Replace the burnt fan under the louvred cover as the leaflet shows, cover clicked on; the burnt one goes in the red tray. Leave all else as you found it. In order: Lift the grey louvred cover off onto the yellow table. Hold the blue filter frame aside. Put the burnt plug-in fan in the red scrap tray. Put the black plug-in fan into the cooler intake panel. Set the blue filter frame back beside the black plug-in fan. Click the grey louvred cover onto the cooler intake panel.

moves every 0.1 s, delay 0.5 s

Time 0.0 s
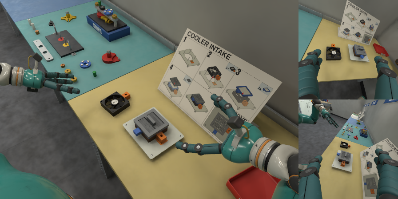C547 R531607332443536574566466567126t500425646i512574647m488574647e558657264 L434629389587543524542462418126t500575645i512426647m488426647e331658376

hold
B500501499
B501505497
B501509494
B501514491
B502519488
B503523485
B504526483
B504529481
B504532480
B504534478
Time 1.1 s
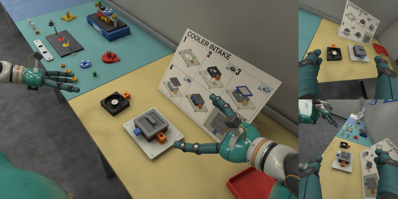C547 R529607332445535575568467565126t500425646i512574647m488574647e553657264 L433629392587543523541462417126t500575645i512426647m488426647e330658382

B504536477
B505537475
B505538475
B505538476
B505537476
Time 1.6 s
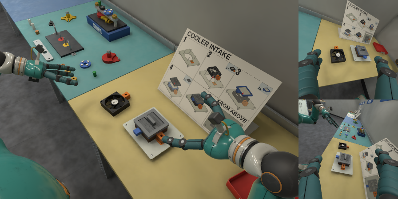C547 R522607336450535579572466561126t500425646i512574647m488574647e541657266 L430629402589543517535462414126t500575645i512426647m488426647e327658400

B505535477
B504534478
B504531480
B504528481
B503525484
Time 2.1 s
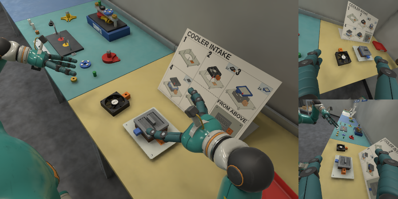C547 R514607341458536583577466554126t500425646i512574647m488574647e526657270 L428629415590543508527462411126t500575645i512426647m488426647e325658423

B502521486
B502517489
B502513492
B501508495
B500503497
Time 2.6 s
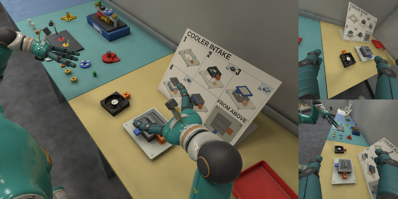C547 R507607345464536586581466548126t500425646i512574647m488574647e514657273 L427629426590543501520462410126t500575645i512426647m488426647e325658441

hold
hold
hold
hold
hold
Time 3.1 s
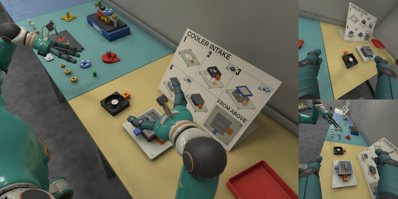C547 R504607348467536587583467545126t500425646i512574647m488574647e510657275 L427629431590543498517462409126t500575645i512426647m488426647e326658447

hold
R500498500 L500498500e494493499
R499492500e499489491 L500492500e491485498
R499483499e498479484 L499484499e495481498
R499476498501500499500e497472484 L499477499501500499500e499479499
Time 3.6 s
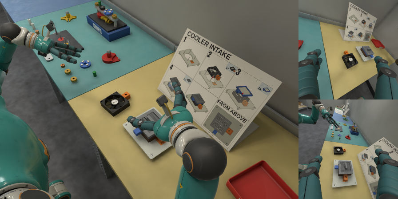C547 R504607347467536587583467545126t500425646i512574647m488574647e510657275 L427629430590543498517462409126t500575645i512426647m488426647e326658447

R499472499e498468487 L499472500e502475501
R499473500e498469490 L500472500e502475501
R499476500e496472493 L500476500e501477499
R500475499e495472492 L500476500e499477498
R500477500e495472492 L499477500e497476497
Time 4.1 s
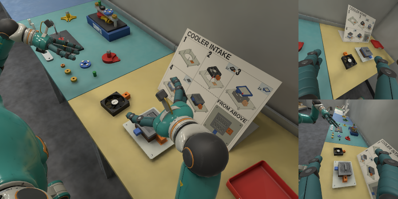C547 R504600347467535588583466545126t500425646i512574647m488574647e509649270 L427622430590543499516463409126t500575645i512426647m488426647e324650447

R500479500e494475492 L500479500e497478496
R501484501e492477491 L501484500e496480495
R502491501e490482490 L501490500e494484492
R503499502499500501500e493490492 L501498501499500501500
R502503501 L501503501
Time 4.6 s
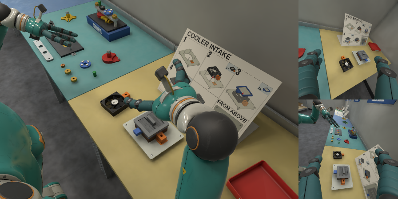C547 R503586346467535588582465545126t500425646i512574647m488574647e507632265 L427608430591542499516463409126t500575645i512426647m488426647e324636447

hold
hold
hold
R502508498499501500500t500503500i500497500m500497500 L507500494501501501500t500497500i500504500m500504500
R505519496498502501500t500512500i500489500m500489500 L516502489502502502500t500488500i500512500m500512500
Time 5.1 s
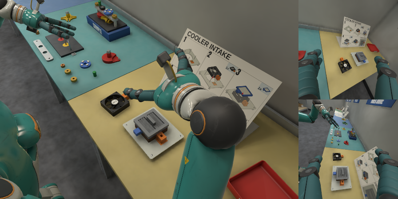C547 R504583347467536587583467545126t500425646i512574647m488574647e504625262 L427604430590543498517462409126t500575645i512426647m488426647e322630444

R509532492495504502500i500488500m500488500 L526504483504506504500t500488500i500512500m500512500
R512542490491507503500t500507500i500498500m500498500 L531505478506511506500t500489500i500511500m500511500
R513548489489508504500t500508502i500495501m500495501 L532505478508514508500t500493500i500511500m500511500
R514551488488509505500t500498500i500498500m500498500 L532506479508514509500t500494500i500511500m500511500e539468516
R514551488487509505500t500500499i500497499m500497499 L532506479508514509500t500495500i500511500m500511500e549481514
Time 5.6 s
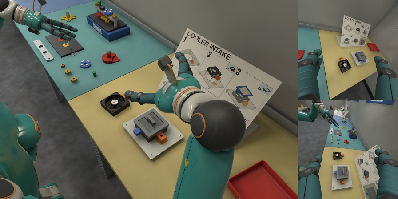C547 R505586346468537587584468544124t500429646i512570647m488570647e503627260 L430605428589545498516463408124t500571646i512431647m488431647e324627446

R514551488487509504500t500500498i500498499m500498499 L532507479508515509500t500494500i500511500m500511500
R514552489487509504500t500514501i500491501m500491501 L532507478509515509500t500493500i500511500m500511500
R514550489488509504500t500501500i500499500m500499500 L532507478509514509500t500492500i500511500m500511500
R513548489488509504500i500501500m500501500 L532508478509514509500t500491500i500512500m500512500
R512545490489508504500i500504499m500504499 L532509478508514509500t500491500i500512500m500512500
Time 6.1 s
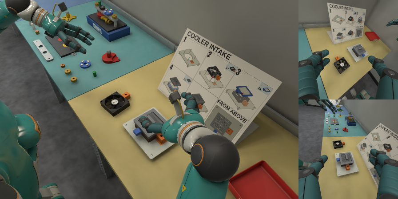C547 R512612340477551583592483536107t500437646i512561647m488561647e496635249 L447608416580558485498477403092t500557646i512448647m488448647e342611455

R510536492492506503500 L531510478508514509500t500491500i500512500m500512500
R507526494495504502500 L531510479509514509500t500491500i500512500m500512500
R505518496 L531510479509514509500t500490500i500512500m500512500
R503511498 L531511478508514509500t500488500i500506500m500506500
R502505499 L530513479508514509500t500488500i500505500m500505500
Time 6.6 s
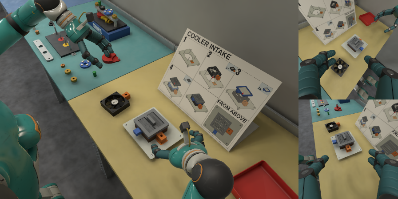C547 R520640334485567572597497523103t500439646i512559647m488559647e490639241 L464613404563574476474491404065t500546646i512464647m488464647e374608454

L530514479509514509500t500487500
L530516479509514509500t500495499i500505499m500505499
L529517480509514508500t500487495i500512496m500512496
L527519481508514508500t500497500i500500499m500500499
L526522481508514509500i500497501m500497501
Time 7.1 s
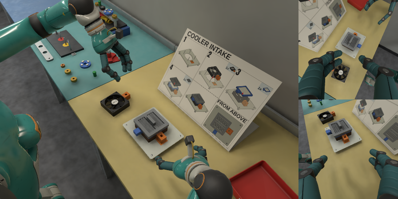C547 R522649332486570570598500520105t500438646i512560647m488560647e488641240 L480620393541587475450499413037t500531646i512478647m488478647e401603444

L524526483508513508500t500502502i500494502m500494502
L521528485508512507500
L514527490506509505500
L508524495503505502500
L503519499
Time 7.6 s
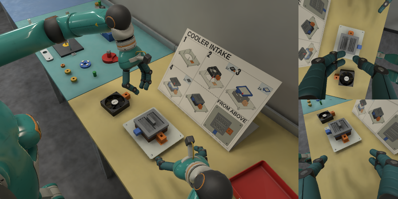C547 R523649332486570570598500520105t500438646i512560647m488560647e488641240 L495630382519596481429500430021t500521645i512483645m488483645e421599426

L501512500500500500500
L500506499
hold
L500500500
hold
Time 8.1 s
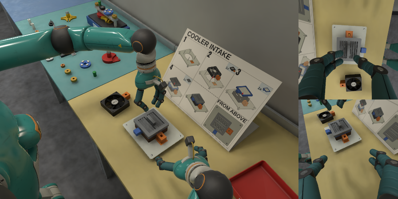C547 R523649332486570570598500520105t500438646i512560647m488560647e488641240 L502644378509599487420500440024t500521646i512480647m488480647e429601414

L500501500
L500510499
L500520498
L499526499
L500527499
L500521500
L500514500t500496500i500504500m500504500
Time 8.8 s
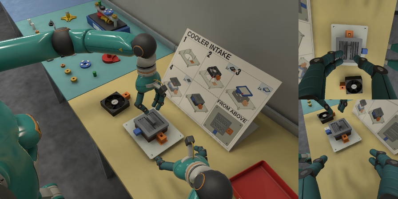C547 R523649332486570570598500520105t500438646i512560647m488560647e488641240 L502646378509599487420500440024t500521646i512480647m488480647e429603414

L500507500t500495500i500505500m500505500
L500503500t500495500i500505500m500505500
Lt500495500i500505500m500505500
L500500500t500495500i500505500m500505500
Lt500495500i500505500m500505500
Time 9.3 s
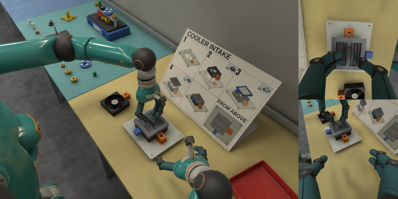C547 R523649332486570570598500520105t500438646i512560647m488560647e488641240 L502658377509599487420500440024t500521646i512480647m488480647e428609414

Lt500499500i500505500m500505500
Lt500494497i500505498m500505498
Lt500481490i500514493m500514493
Lt500469482i500523488m500523488
Lt500467479i500525486m500525486
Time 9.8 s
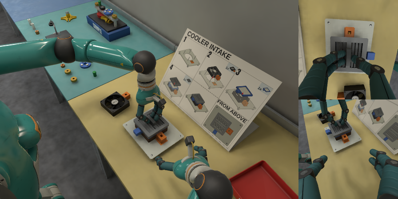C547 R523649332486570570598500520105t500438646i512560647m488560647e488641240 L502659377509599487420500440010t500514646i512487647m488487647e428609414

hold
Lm500525486
hold
hold
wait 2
L501498500
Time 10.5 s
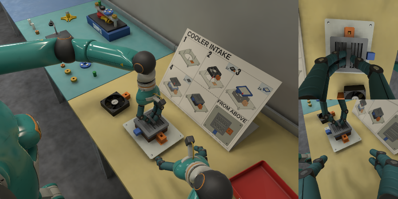C547 R523649332486570570598500520105t500438646i512560647m488560647e488641240 L502660377509599487420500440006t500512645i512489646m488489646e428610414

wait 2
L500497500
L500495500
L500494500
R500501500499500500500 L500497500
Re499502502 L500497500
L500497500
L500496500
L499494501
L499487503
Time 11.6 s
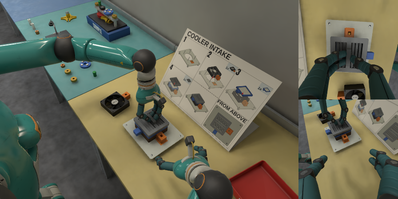C547 R523649332486571570598500520105t500438646i512560647m488560647e488641240 L502658377509599487420500440005t500512644i512489646m488489646e428609414

L498483509500499500500
L494484524500496500500e492496515
L491488541500493500500
L488495551500491500500
L487499554500491500500t500472482i500522488m500529484
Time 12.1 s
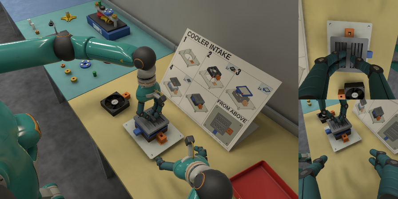C547 R523649332486571569598500520105t500438646i512560647m488560647e488642241 L502654378509599487420500440005t500512644i512489646m488489646e428606414

L487504555501490500500
L487505555501490500500
L487508555500490501500
L487511554500490501500
L488516553500490500500
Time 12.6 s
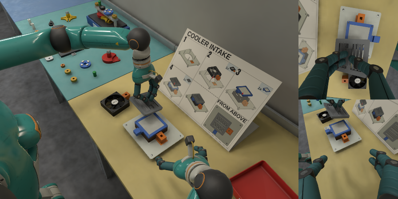C547 R523649332486571569598500520105t500438646i512560647m488560647e488642241 L498649396511599488427500432003t500509643i512492645m488487647e422605424

L488519551501490500500t500473484m500530483
L489526545501491500500
L492530536501492500500
L495530522500495500500
L497525510500497500500
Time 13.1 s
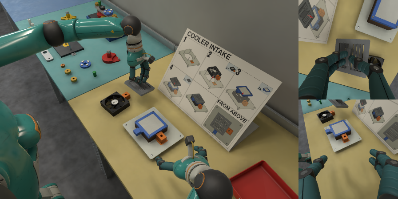C547 R523649332486571569598500520105t500438646i512560647m488560647e488642241 L491654425512599491441500420003t500509643i512492645m488487647e411606436

L499519503
R500500500 L499516501t500471482i500520490
L500512501
L500506500t500468480i500518492m500526484
hold
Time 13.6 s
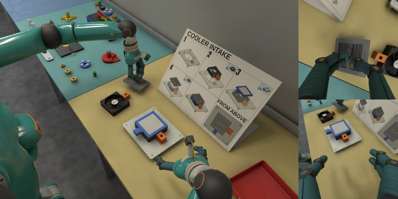C547 R523649332486571569598500520105t500438646i512560647m488560647e488642241 L487668444514599493452500412003t500511644i512492644m488488647e404613440

hold
Lt500474486i500513495m500520489
L500503500t500491496i500505499m500507497
Lt500501500i500499500m500499500
L500501499
L500494499500500501500t500501500i500497501m500498500
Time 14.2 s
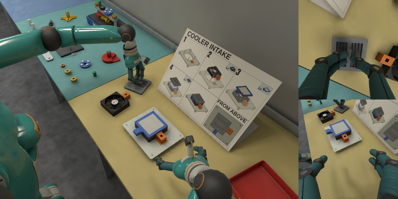C547 R522649332486571569598500520105t500438646i512560647m488560647e488642241 L487671444515599493453501412004t500513645i512493643m488490646e404615440

L500486497t500502500i500496501m500498500
L503476488500502500500t500508500i500490502m500490500
L505472475500505500500t500516500i500481502m500482500
L507475463500507500500t500522500i500473503m500476500
L509481454499509501500t500526500i500469502m500473500
L509487450499510501500t500528500i500468501m500472500
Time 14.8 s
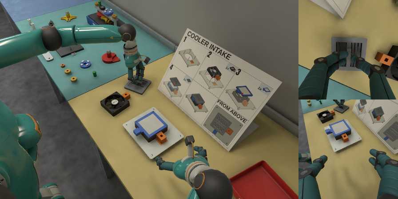C547 R523649332486571569598500520105t500438646i512560647m488560647e488642241 L487669444514599493453501412009t500515646i512491644m488488647e404613441

L510490448499510500500t500526500i500469500m500471500e517501486
L509494448499509500500t500529499i500471499m500476500
L510496447499509500500t500522499i500482500m500481500
L510497448499510500500i500488499m500486499
L509499448499510500500t500506499
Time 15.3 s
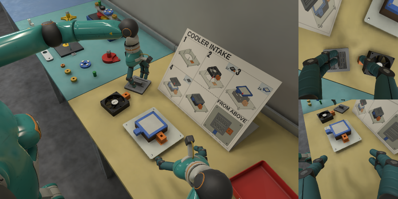C547 R523649332486571569598500520105t500438646i512560647m488560647e488642241 L490657424513599491441500419071t500545646i512457647m488457647e409609437

L509501448499510500500t500501500
L509505449499509500500
L508511456500507500500
L507515465500506500500
L504519479
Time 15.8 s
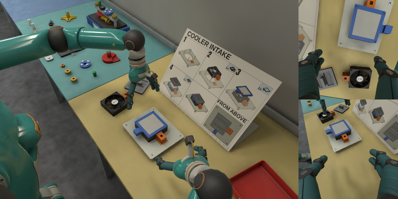C547 R523649332486571569598500520105t500438646i512560647m488560647e488642241 L495655396511599488428499431126t500575645i512427647m488427647e419609427

L501521492
L500517499
L500510500t500496500i500504500m500504500
L500506500t500495500i500505500m500505500
Lt500495500i500505500m500505500
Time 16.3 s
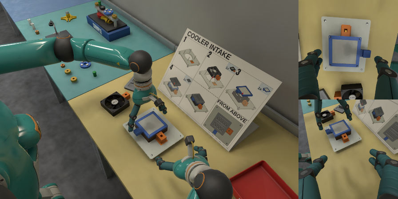C547 R523649332486571569598500520105t500438646i512560647m488560647e488642241 L499661375508599486420499441126t500575645i512426646m488426647e427611416

L500501500t500496500i500505500m500504500
Lt500496500i500505500m500504500
Li500502500m500505500
Lt500498501i500502501m500502501
Lt500491503i500508502m500507502
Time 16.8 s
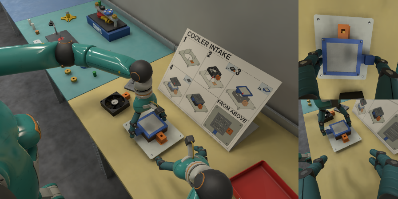C547 R523649332486571569598500520105t500438646i512560647m488560647e488642241 L499667374509599486420499440122t500570646i512431647m488431647e427614415

Lt500484504i500514503m500512503
Lt500482504i500515503m500514503
Lt500482503i500516503m500515503
hold
hold
L500501500
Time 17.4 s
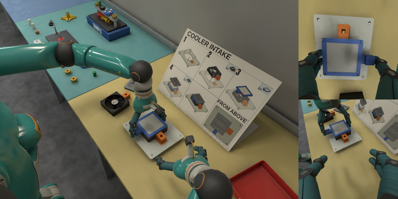C547 R523649332486571569598500520105t500438646i512560647m488560647e488642241 L499667374509599486420499440117t500567646i512434647m488433647e427614415

L500502500
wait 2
R497500508500499500500 L499494500
R492499517500497500500 L499486500
R487498529499493499500 L498477501499500499500
R483499538499489499500 L494474505499499498500
R480500545498487499500 L483472515497496496500e481497528
R479501547498486499500 L472472524494493493500
R478502549498486499500 L463476531492491491500
R479506547498486499500e509501549 L459481532492491491500
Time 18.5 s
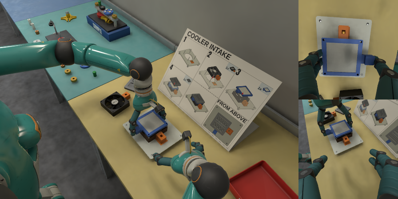C547 R519648339483571568597500525105t500438646i512560647m488560647e491642245 L498662374509598485420499440116t500567646i512434647m488434647e427612416

R481511543498487499500e504503546 L457485533492491491500
R484515536499489499500 L458488533491491491500
R489517524499492499500 L457491534491491491500
R493518514 L456492535492491491500
R497514506500499500500 L457492534492491491500
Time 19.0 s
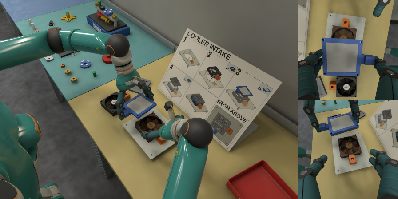C547 R508650364467574559587500549105t500438646i512560647m488560647e499641269 L483648387525594478428502431116t500567646i512434647m488434647e408613438

R499511501 L458493533492491491500
R500506499 L460495531492491491500
L464496528493492492500
L471497523495495495500
L479498517497497497500
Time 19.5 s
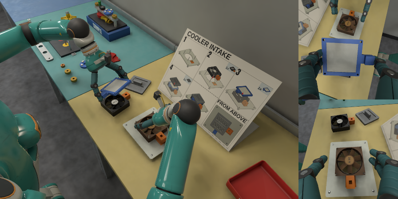C547 R502658376461575553581500559105t500438646i512560647m488560647e498642281 L463643403543585471440503420116t500567646i512434647m488434647e379616452

L487499511
L491499507
hold
L499500502
hold
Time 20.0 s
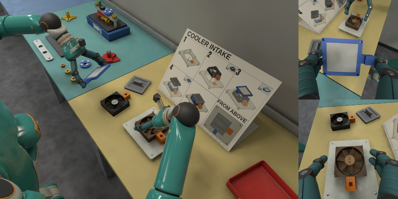C547 R502660375461575553580500559105t500438646i512560647m488560647e498644281 L443640419559574468452500412116t500567646i512434647m488434647e337611454

L500500500
R501501500
R502507501
R502514501501500499500
R502519500
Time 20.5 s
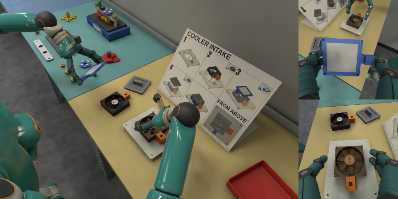C547 R502660375461575553581500559105t500438646i512560647m488560647e498644281 L441640421559574468452500412116t500567646i512434647m488434647e334609453

R501518500
R500513500
R500509500t500506500i500496500m500496500
R500505500t500507500i500495500m500495500
R500503500i500495500m500495500
Rt500502500i500495500m500495500
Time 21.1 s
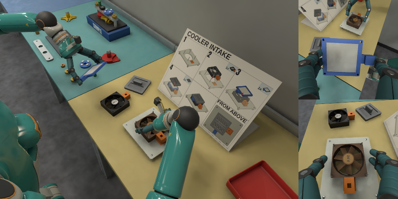C547 R503666376462575553580499559105t500438646i512560647m488560647e496646280 L441640421559574468452500412116t500567646i512434647m488434647e334609453

Ri500495500m500495500
Rt500501500i500495500m500495500
Rt500502500i500495500m500495500
Rt500503500i500495500m500494500
Rt500499500i500499500m500499500
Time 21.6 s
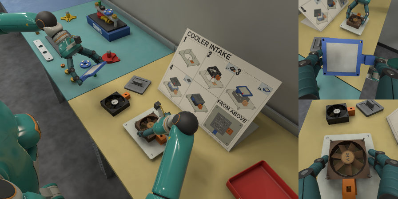C547 R503670376462575554580499559094t500444646i512556647m488556647e495647280 L441640421559574468452500412116t500567646i512434647m488434647e334609453

Rt500506500i500495500m500495500
Rt500513500i500490500m500490500
Rt500519500i500486500m500486500
Ri500486500 Lt500484503i500517503m500516503
R500498500t500519499i500484500m500484500
R500491500
R500482500
R500475500
R501472499e506491504
R507472495500501500500
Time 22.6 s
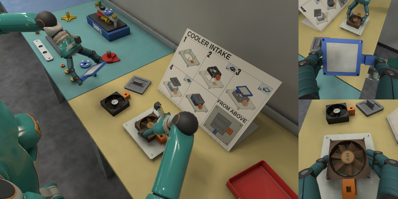C547 R503670376462575554580499559087t500447646i512551646m488550646e496647280 L441640421559574468452500412116t500567646i512434647m488434647e334609453

R514477489500504500500
R524482483500510500500
R530489478500515501500
R532493476500518501500
R532495477500519500500
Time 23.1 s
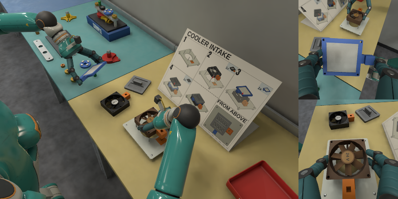C547 R504659375462575554581499559087t500446645i512550646m488550646e499643281 L441640421559574468452500412116t500567646i512434647m488434647e334610453

R531497478500519500500e496500477
R531498477500519500500e496501479
R531499477500519500500
R532500478500519500500
R531499478500519500500
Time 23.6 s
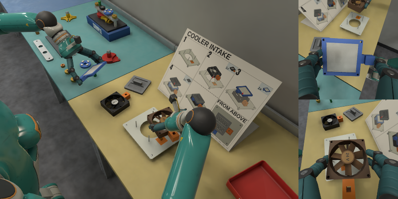C547 R518651365475575561592499538087t500446645i512550646m488550646e500639269 L441640421559574468452500412116t500567646i512434647m488434647e334609453

R531500478500519500500
R531500478500519499500
R531501478499519500500
R532501477499519500500e497499491
R532501478500519500500
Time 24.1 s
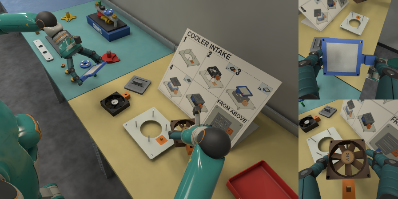C547 R536650353498575566600500504087t500446645i512550646m488550646e498638258 L441640421559574468452500412116t500567646i512434647m488434647e334609453

R531502479500519500500
R531502479500519500500
R531503478500519500500
R531503478500519500500
R531504479499519499500e501500502
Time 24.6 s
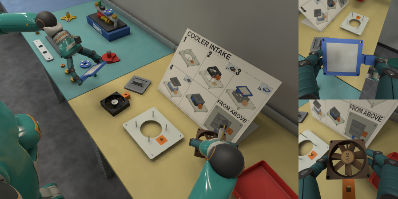C547 R553651341521575563595500469087t500446645i512550646m488550646e496637252 L441640421559574468452500412116t500567646i512434647m488434647e334609453

R531504479499519499500e501501505
R531505480500519500500
R532506480500519500500
R531511479500519500500
R529512480500517500500
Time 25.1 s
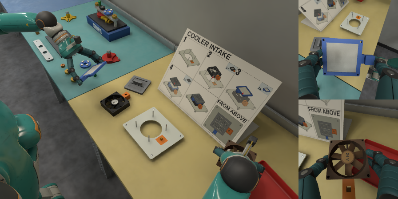C547 R571652328541575552578500438087t500446645i512550646m488550646e496636250 L441640421559574468452500412116t500567646i512434647m488434647e334610453

R523514484500511500500
R516516489499506499500
R508515494499503499500
R503511498
hold
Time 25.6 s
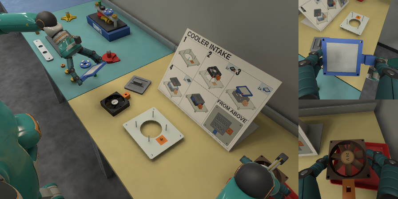C547 R587656318555575536555500416087t500446645i512550646m488550646e498635254 L441640421559574468452500412116t500567646i512434647m488434647e334609453

hold
hold
R502506498
R504512496499501501500
R503519497e498508506
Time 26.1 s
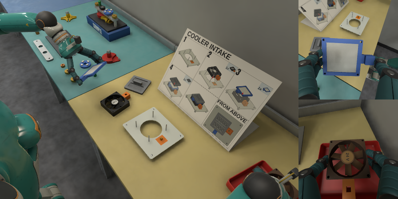C547 R594664312559575529544500410087t500446645i512550646m488550646e498636256 L441640421559574468452500412116t500567646i512434647m488434647e334609453

R502520500
R500518500
R500510500
R499506500
hold
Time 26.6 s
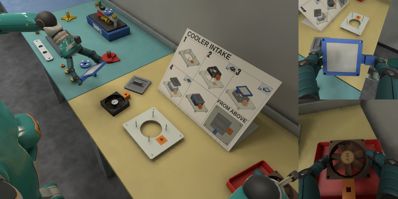C547 R595667311559576528544499410087t500446645i512550646m488550646e498637258 L441640421559574468452500412116t500567646i512434647m488434647e334609453

hold
R500501500t500510500i500492500m500492500
R500499500t500499500i500499500m500499500
R500498500t500499500i500502500m500502500
R500496501t500498500i500503500m500503500
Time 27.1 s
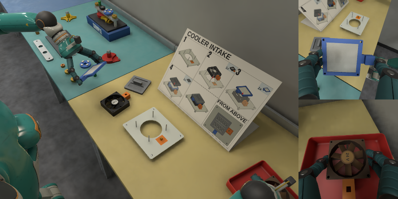C547 R596673311559576528544499410087t500446645i512550646m488550646e497640258 L441640421559574468452500412116t500567646i512434647m488434647e334609453

R500489501t500497500i500504500m500504500
R499483500t500501500i500500501m500500501
R496479502t500493500i500508500m500508500
R491477507500499500500t500486500i500515500m500515500
R480479516500495500500t500482500i500519500m500519500
R468484525500491500500i500515500m500515500e496504493
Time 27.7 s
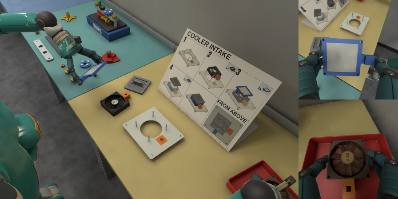C547 R595671312559576528544499410092t500444645i512553646m488553646e497639258 L441640421559574468452500412116t500567646i512434647m488434647e334609453

R462488530500486500500e495506494
R460491531500482501500i500502500m500502500e496505495
R460492531499481501500
R459496531499481501500
R459496532500480500500
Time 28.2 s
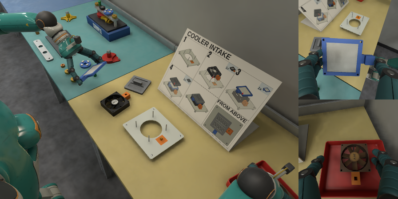C547 R587661318557576532550499413126t500426645i512572647m488572647e497637255 L441640421559574468452500412116t500567646i512434647m488434647e334609453

R459497532500480501500
R459497532500481501500e500505508
R460496533500481501500e501506511
R460498533500481501500e502504513
R460499532500481501500e503503514
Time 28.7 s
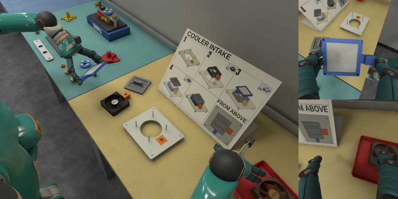C547 R565657336543576548576498435126t500425645i512574647m488574647e496639253 L441640421559574468452500412116t500567646i512434647m488434647e334609453

R460497532500481500500e503503516
R459499533499480500500e503503520
R460498533500481500500e503502522
R460499533500481501500e503503524
R460500532499481501500e503503526
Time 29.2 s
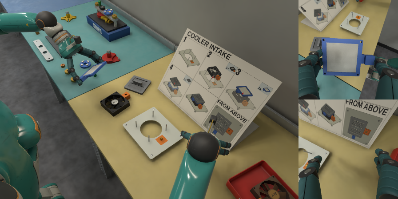C547 R543655354524577559594498465126t500425645i512574647m488574647e496641259 L441640421559574468452500412116t500567646i512434647m488434647e334609453

R460499532500481501500
R460500532500481501500 Lt500485503i500518503
R460501533499481500500
R460500533500481500500
R460501533500481501500e496501537
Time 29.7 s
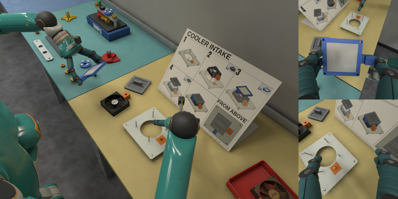C547 R520655372501578563600498500126t500425645i512574647m488574647e498642271 L441640421559574468452500412116t500567646i512434647m488434647e334610453

R460502533500481501500e494501539
R460502533500481500500e493498540
R460503533500481500500
R460504533499482500500
R462507531499485500500
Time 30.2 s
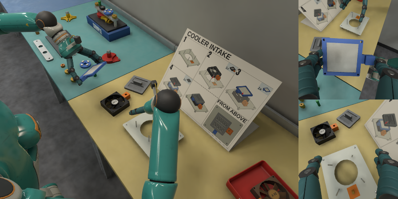C547 R500655388481578560595499532126t500425645i512574647m488574647e499642285 L441640421559574468452500412116t500567646i512434647m488434647e334609453

R465508529500488500500
R473511522501493500500
R482512515
R491512507500500500500
R497510502
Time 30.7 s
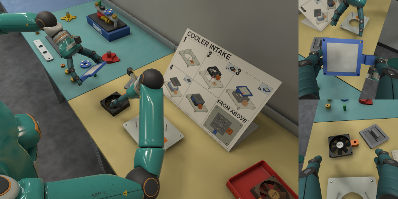C547 R476658407460579547577500564126t500425645i512574647m488574647e493639310 L441640421559574468452500412116t500567646i512434647m488434647e334609453

R500506500
hold
hold
R500508500
R499516499501500500500e495511497
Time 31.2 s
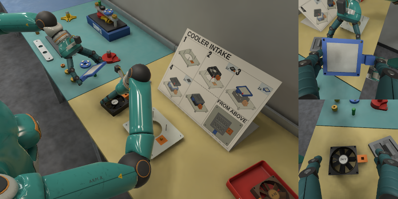C547 R467663414457579545572500569126t500425645i512574647m488574647e489640317 L441640421559574468452500412116t500567646i512434647m488434647e334609453

R499520499
R500518500501500500500
R500515500
R500510500t500505500i500496500m500496500
R500505500t500506500i500495500m500495500
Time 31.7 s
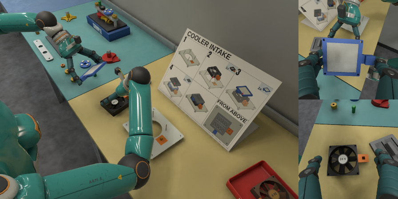C547 R467667414458579545572500569126t500425645i512574647m488574647e489641317 L441640421559574468452500412116t500567646i512434647m488434647e334609453

R500502500t500506500
Rt500502500i500496499m500496499
Rt500499501i500496500m500501500
Rt500502502i500498501m500498501
Rt500511503i500495502m500494502
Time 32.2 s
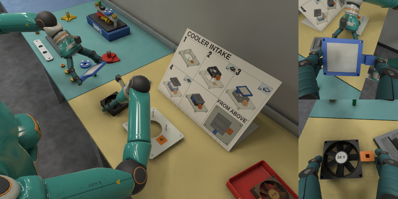C547 R467674414457578546572499569125t500428645i512571647m488571647e487646315 L441640421559574468452500412116t500567646i512434647m488434647e334609453

Rt500519504i500489503m500487503
Rt500519503i500486503m500486503
Ri500485503m500485503
hold
R500499500m500485503
R500490500
R500480499500502500500
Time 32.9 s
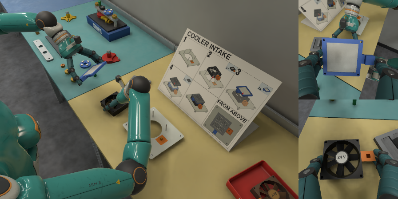C547 R467674414458578546572499569119t500432646i512568647m488568647e487646315 L441640421559574468452500412116t500567646i512434647m488434647e334609453

R503475496500509500500
R506475492500516500500
R509477488500519500500e506503484
R510481486500519500500
R511485486500519501500
R513488485500520501500
R513489484500520500500
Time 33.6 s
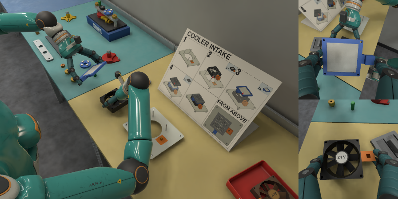C547 R468666413462578549578499562119t500432646i512568647m488568647e490644312 L441640421559574468452500412116t500567646i512434647m488434647e334609453

R513490483500519500500
R514491483500519500500e502505488
R515492483500520500500e500505490
R514493483500520500500
R514493483500519500500
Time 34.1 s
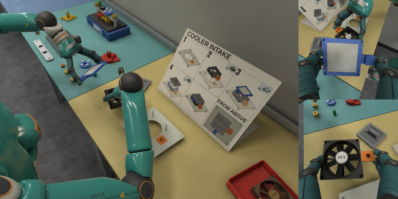C547 R475657406482578560595499530119t500432646i512568647m488568647e492646303 L441640421559574468452500412116t500567646i512434647m488434647e334609453

R515495482499519500500
R515495483500520500500
R515495483500520500500
R514496483500519500500e504497495
R515496483500520500500e510488492
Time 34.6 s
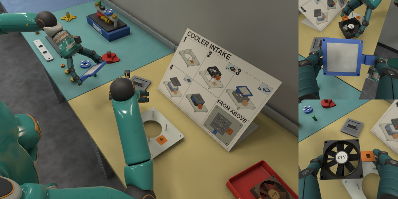C547 R482653397502577563600499497119t500432646i512568647m488568647e493648298 L441640421559574468452500412116t500567646i512434647m488434647e334609453

R515497483500520500500e514480490
R515498483500519500500e515476490
R515500483499520500500e514477491
R515501483499520500500e512477493
R515503483500519500500e511478492
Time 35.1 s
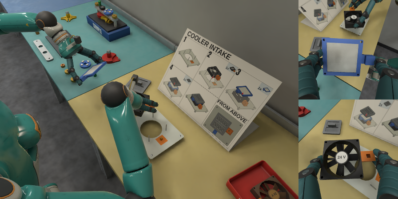C547 R491650387526577558591500458119t500432646i512568647m488568647e495646293 L441640421559574468452500412116t500567646i512434647m488434647e334610453

R513511485500515501500e508485490
R510516488500510501500e506490490
R506515494500505500500e503494492
R502511498t500516503i500485503m500485503e502496495
R500505500e501497498
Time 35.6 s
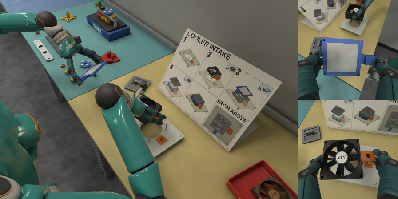C547 R500650377546577544569500428119t500432646i512568647m488568647e502634288 L441640421559574468452500412116t500567646i512434647m488434647e334609453

hold
R500500500
hold
hold
R500502500
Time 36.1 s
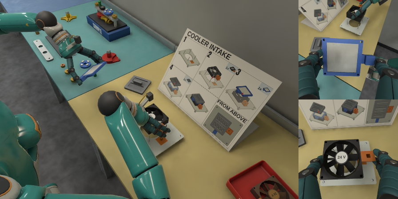C547 R504657373551577538560500420119t500432646i512568647m488568647e504630285 L441640421559574468452500412116t500567646i512434647m488434647e334610453

R500505500500501500500
R499506500
R499505500
R500505500
R500505500
R500505500
R500505500
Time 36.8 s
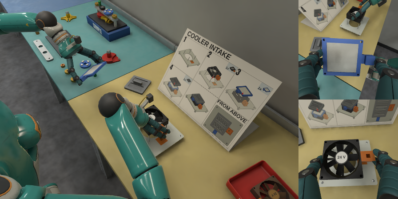C547 R504659373551578538559500419119t500432646i512568647m488567647e504631285 L441640421559574468452500412116t500567646i512434647m488434647e334609453

R500505500
R500505500
R500505500
R500505500
R500505500
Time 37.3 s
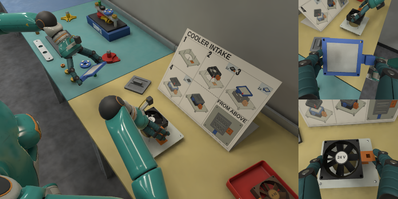C547 R504661373551578538559500419119t500431646i512568647m488567647e503633284 L441640421559574468452500412116t500567646i512434647m488434647e334609453

R500505500
R500505500
R500505500
R500505500
R500505500
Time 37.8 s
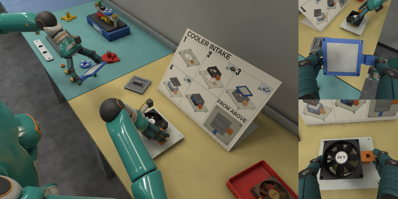C547 R504664373551578538559500419119t500431646i512568647m488567647e503634284 L441640421559574468452500412116t500567646i512434647m488434647e334609453

R500505500
R500505500
R500505500
R500505500
R500503500
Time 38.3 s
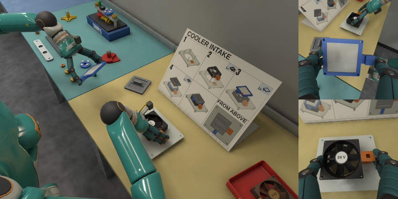C547 R504667373551578538559500419119t500431646i512568647m488567647e502635283 L441640421559574468452500412116t500567646i512434647m488434647e334609453

R500503500500500500500
hold
hold
R500501500t500510502i500491502m500491502
R500500500t500502500i500498500m500499500
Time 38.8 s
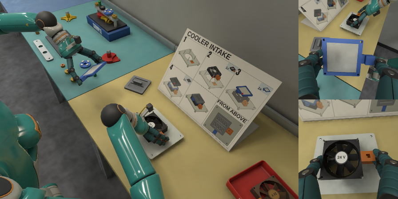C547 R504669373551577538559500419119t500431646i512568647m488567647e502636283 L441640421559574468452500412116t500567646i512434647m488434647e334609453

R500499500t500499500i500501500m500501500
R500497500t500498500i500503500m500502500 L501500499
R500489500t500497501i500504501m500503501 L507500494
R501482499500499500500t500496501i500504501m500503501 L516500488501502502500
R503478493501493500500i500502500 L528501479504504505500
R506476487501487500500t500498500i500501500m500501500 L537502472506507507500
R509479482501483500500 L543502467508509509500
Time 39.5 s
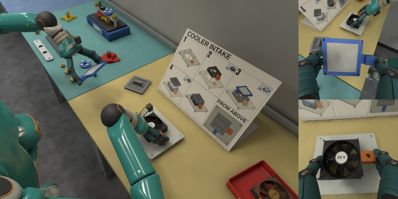C547 R504669373551577537559500419123t500429645i512569646m488569647e502636283 L441640421559574468452500412116t500567646i512434647m488434647e334610453

R510484479502481500500m500501500 L544503465508509510500
R511489477502480500500 L544504465508509510500
R512490476502480500500m500501500 L544505465509509509500
R511492475502480500500 L544506465509509509500
R512493475502480500500 L544508465508510510500
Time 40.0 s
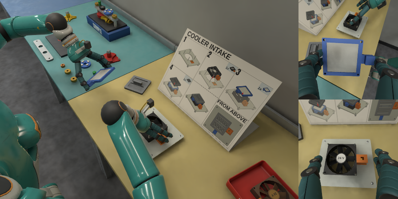C547 R505658370546577545569500428126t500425646i512573647m488573647e505627272 L454641411550580468445501416116t500568646i512434647m488434647e363616455

R512494475502480500500 L544511465508510510500
R512495475502480500500 L542514466508509509500
R512496475502480500500 L537519470508508508500
R513496475503480500500 L532522475507507507500
R513497475503480499500 L522524483504505504500
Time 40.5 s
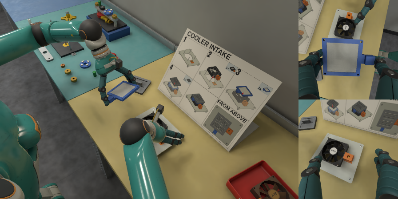C547 R511653357527575560591501458126t500425646i512574647m488574647e500613245 L477644392529592475431502427116t500568646i512434647m488434647e403612441

R512497476502480499500 L512522491502503502500
R511497478501481500500 L504518498
R510497480502484500500 L501512500
R507499483502490500500 L500506501
R504499488501495500500 L500502500
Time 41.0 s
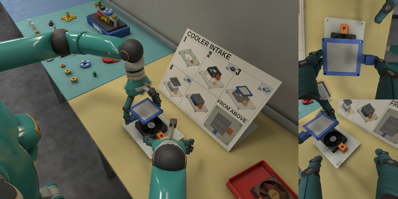C547 R517651344504572569600501493126t500425646i512574647m488574647e493600231 L497653376510598485421499439116t500568646i512434647m488434647e426609418

R502499494
hold
hold
hold
L500502500
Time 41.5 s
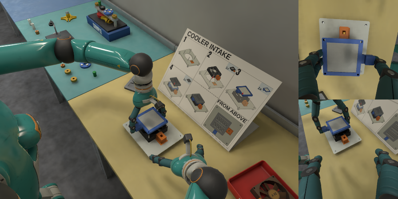C547 R522649333486570570598500519126t500425646i512574647m488574647e491600229 L499660375509599486420498441116t500568646i512434647m488434647e427611416

L500504500500499499500
L501505499
L501505500501500500500
L500505500
L499505500
L500505500
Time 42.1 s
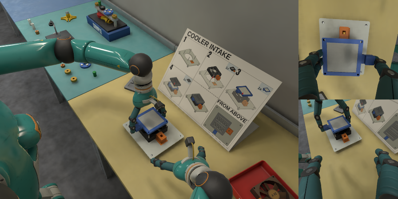C547 R522649332486570570598500520126t500425646i512574647m488574647e491600228 L499661375509599486420499440116t500568646i512434647m488434647e427612416

L500504500
L500505500
L500505500
L500505500
L500505500
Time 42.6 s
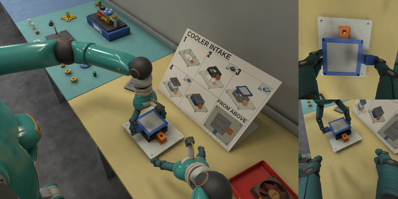C547 R522649332486570570598500520126t500425646i512574647m488574647e491600228 L499664375509599486420499440116t500568646i512434647m488434647e427613416

L500505500
hold
hold
Lt500490502i500511502m500509502
L500501500t500498501i500503501m500502501
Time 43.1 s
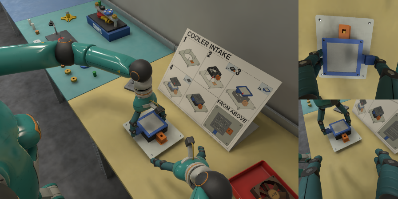C547 R522649332486570570598500520126t500425646i512574647m488574647e491600228 L499666375509599486420499440116t500568646i512434647m488434647e427614416

L499500500t500501500i500499500m500499500
L499498500t500502500i500497500m500497500
L500492500t500503500i500496500m500497500
L500484501t500495501i500502500m500501500
R500500500 L499478506t500487502i500509501m500508501
L498476513500498500500t500480503i500515503m500514503
L495479528500495500500t500496499i500504499m500504499
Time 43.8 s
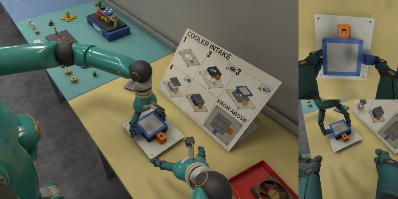C547 R522649332486570570598500520126t500425646i512574647m488574647e491600228 L499667375509599486420499440121t500570645i512433647m488433647e427614416

L492485542500492500500t500496498i500508499m500508499
L491491550500491500500i500506498m500506498
L491495551500491500500t500495499i500509499m500509499
L491497551500491500500t500493500i500511500m500510500
L490499551500491500500t500491500i500512500m500511500
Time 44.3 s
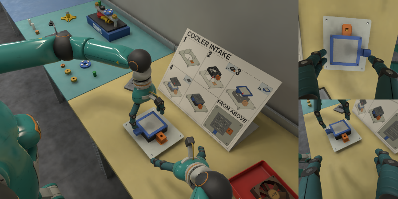C547 R522649332486570570598500520126t500425646i512574647m488574647e491600228 L498656381510599487422500437098t500556648i512442648m488441649e425608420

L490501552500491501500t500492500i500512500m500512500e482502517
L490503553501491501500t500493500i500512500m500511500e483503514
L491505552501491500500t500494500i500512500m500512500
L491507550501491500500t500493500i500512500m500512500
L492511545500492500500t500492500i500512500m500512500
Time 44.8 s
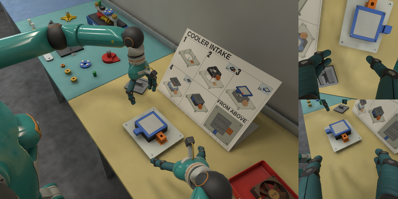C547 R522649332486570570598500520126t500425646i512574647m488574647e491600228 L493653408512599489434500425081t500551646i512454647m488453647e414607433

L493513539500493500500t500489500i500512500m500513500
L495516528501495500500t500488500i500505500m500506500
L497517516t500488500i500505500m500506500
L499515507t500488500m500504500
L499511502t500495499i500506499m500507499
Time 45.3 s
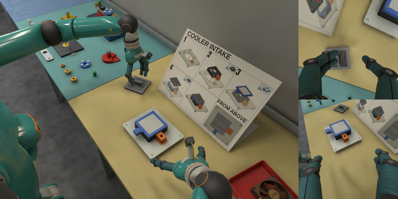C547 R522649332486570570598500520126t500425646i512574647m488574647e491600228 L488656435514599491447500415054t500541646i512471647m488469647e406608440

L500505500500500500500t500497500i500501500m500502500
Lt500496499i500503499m500503499
Lt500490497i500506498m500506498
Lt500498500i500499500m500499500
L500502500500499500500
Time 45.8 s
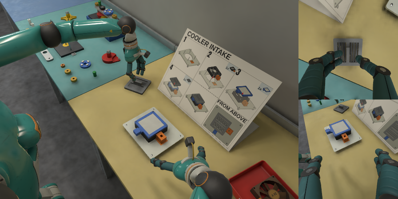C547 R522649332486570570598500520126t500425646i512574647m488574647e491600228 L487664444514599492451500413028t500525646i512479647m488479647e404611440

L500510500500497500500
L500519500500496500500
L500520500
L500515500t500496500i500503500m500504500
L500508500i500504500m500505500
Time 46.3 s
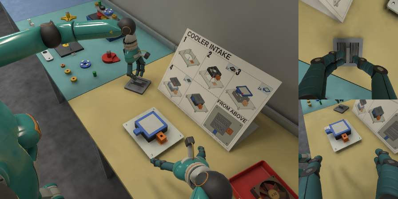C547 R522649332486570570598500520126t500425646i512574647m488574647e491600228 L487665444514599492451500413021t500520645i512482646m488482646e404611440

Lt500495500i500504500
L500501500t500495500i500504500m500505500
Lt500496500i500504500m500505500
Lt500496500i500504500m500505500
Lt500496500i500504500m500505500
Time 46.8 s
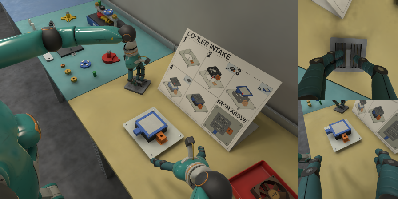C547 R522649332486570570598500520126t500425646i512574647m488574647e491600228 L487673444514599493454500411020t500519645i512482646m488483647e404615440

Lt500501500i500504500m500500499
Lt500501500i500502500m500500499
Lt500490496i500506498m500509497
Lt500479490i500513494m500516494
Lt500473486i500518491m500521491
Li500518491m500520490
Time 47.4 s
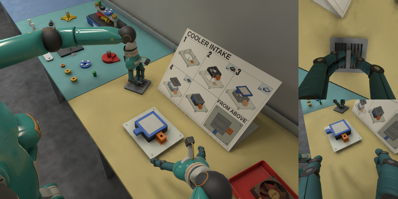C547 R522649332486570570598500520126t500425646i512574647m488574647e491600229 L487673444514599493454500411010t500515646i512488647m488488647e404615440

L500498500i500518491m500520490
L500490500
L501480498
L503469487500503500500
L506463474500507500500
L509467462500509500500
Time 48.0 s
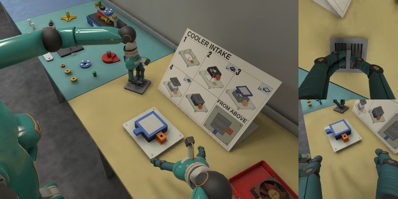C547 R522649332486570570598500520126t500425646i512574647m488574647e491600228 L487673444514599493454500411006t500512645i512489646m488489646e404615440

L511474453500510500500
L513480448500511500500
L513484446500512500500
L513488445500511500500
L513490445500511500500
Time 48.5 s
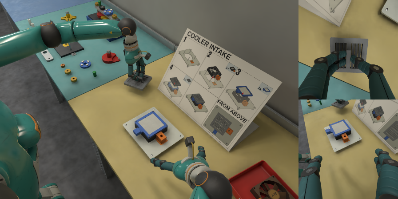C547 R522649332486570570598500520126t500425646i512574647m488574647e491600228 L488659437514599492449501414006t500512645i512489646m488489646e407608439

L512492445500511500500
L513494445500511500500
L512499448500510500500
L511504453500509500500
L508510465500506500500
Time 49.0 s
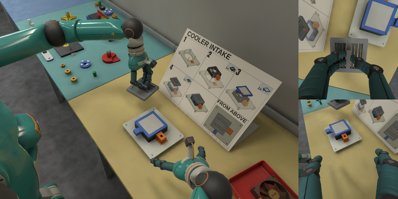C547 R522649332486570570598500520126t500425646i512574647m488574647e491600229 L495650408512599490432501426006t500512645i512489646m488489646e417605430

L505515479500503500500
L502516491
L501512498
L500506500
hold
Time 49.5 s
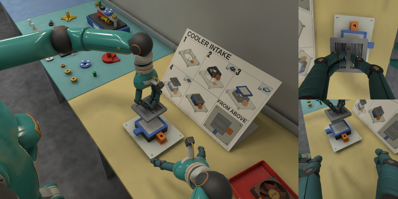C547 R522649332486571569598500520126t500425646i512574647m488574647e491600229 L501649381510599488420501440006t500512645i512489646m488489646e428604416

L500500500
hold
hold
L500502500
L500504499501501499500t500476487m500521490
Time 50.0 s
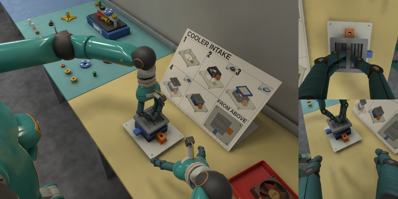C547 R522649332486570570598500520126t500425646i512574647m488574647e491600229 L502655377510599488419501441006t500512645i512489646m488489646e428606414

L500506498
L500505499
L500505500
L500505500
L499505500
L499505500e500506499
L500505500e500506499
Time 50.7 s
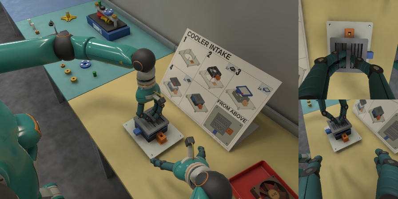C547 R522649332486570570598500520126t500425646i512574647m488574647e491600228 L502657377510599489419502442006t500512645i512489646m488489646e428608414

L500505500
L500507500
L500509500
L500511500
L500512500
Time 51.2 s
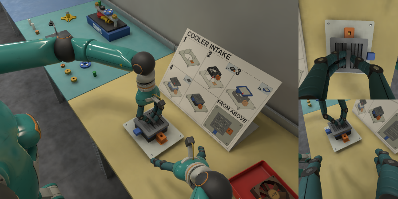C547 R522649332486570570598500520126t500425646i512574647m488574647e491600228 L502659377511599489419502442006t500512645i512489646m488489646e428609414

L500514500
L500516500
L500517501
R502501500 L501501500500500500500
L501500500500500501500
hold
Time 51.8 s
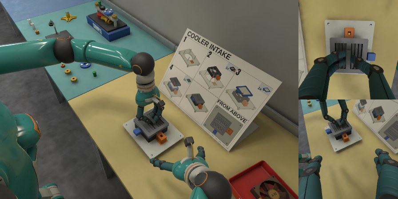C547 R522649332486570570598500520126t500425646i512574647m488574647e491600229 L502660377511599489419503442006t500512644i512489645m488489646e428610414

hold
hold
hold
L500501500
L500500500501500501500
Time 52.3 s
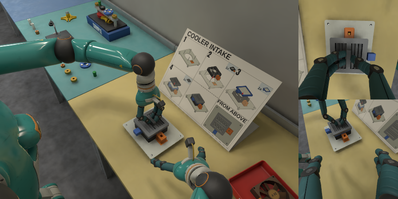C547 R523650332486570570598500520126t500425646i512574647m488574647e491600228 L502660377511599489418502442006t500512645i512489645m488489646e428610414

hold
L500500500500500500500
hold
hold
Lt500487494i500510496m500511496
L500499500t500499500i500501500m500501500
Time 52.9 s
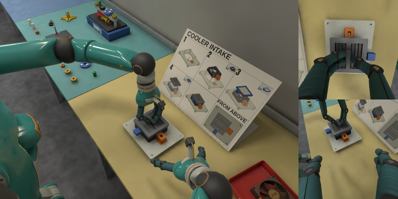C547 R523649332486570570598500520126t500425646i512574647m488574647e491600228 L502660377510599490418502442006t500512645i512489646m488489646e428609414

L500498500t500502500i500499500m500499500
L500497500t500500499
L500491500t500501499i500499499m500499499
L499484501499499499500t500502499i500498499m500498499
L492476506496496496500t500512500i500488500m500486499
L484473512492493493500t500520501i500480501m500479500
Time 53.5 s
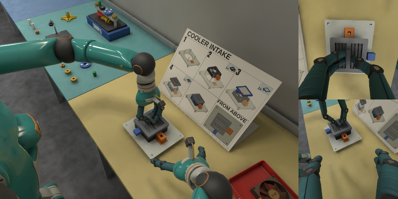C547 R523649332486570570598500520126t500425646i512574647m488574647e490600228 L502660377510599490418503442009t500514645i512487646m488488647e428609414

R499500501 L476477519489491491500t500526501i500473501m500473501
L471484523488491490500t500528501i500471501m500472501
L468489525488491490500t500522500i500477500m500477500
L468492524488490490500
L467495524488490490500
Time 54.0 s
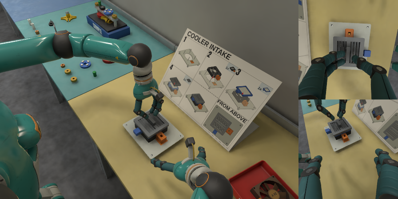C547 R523649332486570570598500520126t500425646i512574647m488574647e490600228 L499650379517597485422504438029t500524645i512478646m488478646e424607422

L468497523489491490500
L473499520491493492500t500501500
L479499516493495494500
L485500511496497497500
L490500507
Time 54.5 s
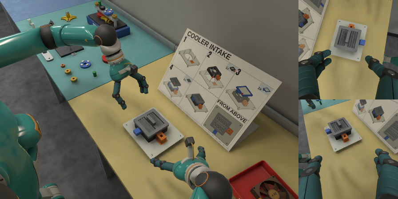C547 R522649332486570570598500520126t500425646i512574647m488574647e490600228 L482643391539587469435503424088t500553646i512448647m488448647e397615444

L496500504499500500500
hold
L500501500500500500500
hold
hold
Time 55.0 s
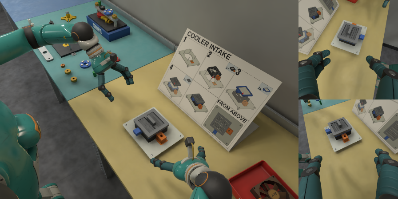C547 R522649332486570570598500520126t500425646i512574647m488574647e490600228 L472642399550579465442500418089t500554646i512448646m488447646e379619451

hold
hold
hold
hold
hold
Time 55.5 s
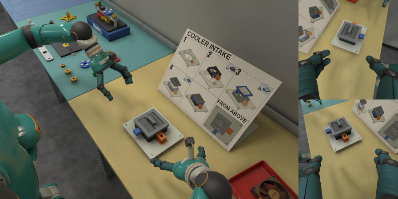C547 R522649332486570570598500520126t500425646i512574647m488574647e491600228 L472643399550579464442500418089t500554646i512448646m488447646e378619451

hold
hold
hold
hold
hold
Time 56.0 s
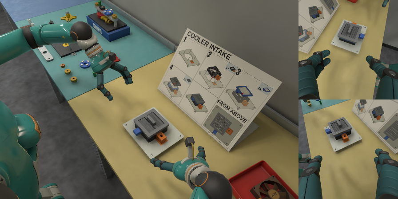C547 R522649332486570570598500520126t500425646i512574647m488574647e491600228 L472643399550579464442500418089t500554646i512448646m488447646e378619451

hold
hold
hold
hold
hold
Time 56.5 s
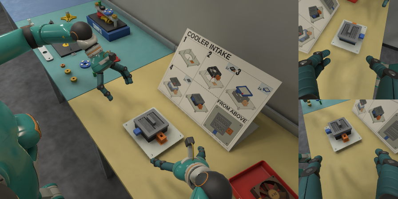C547 R522649332486570570598500520126t500425646i512574647m488574647e491600228 L472643399550579464442500418089t500554646i512448646m488447646e378619451

done
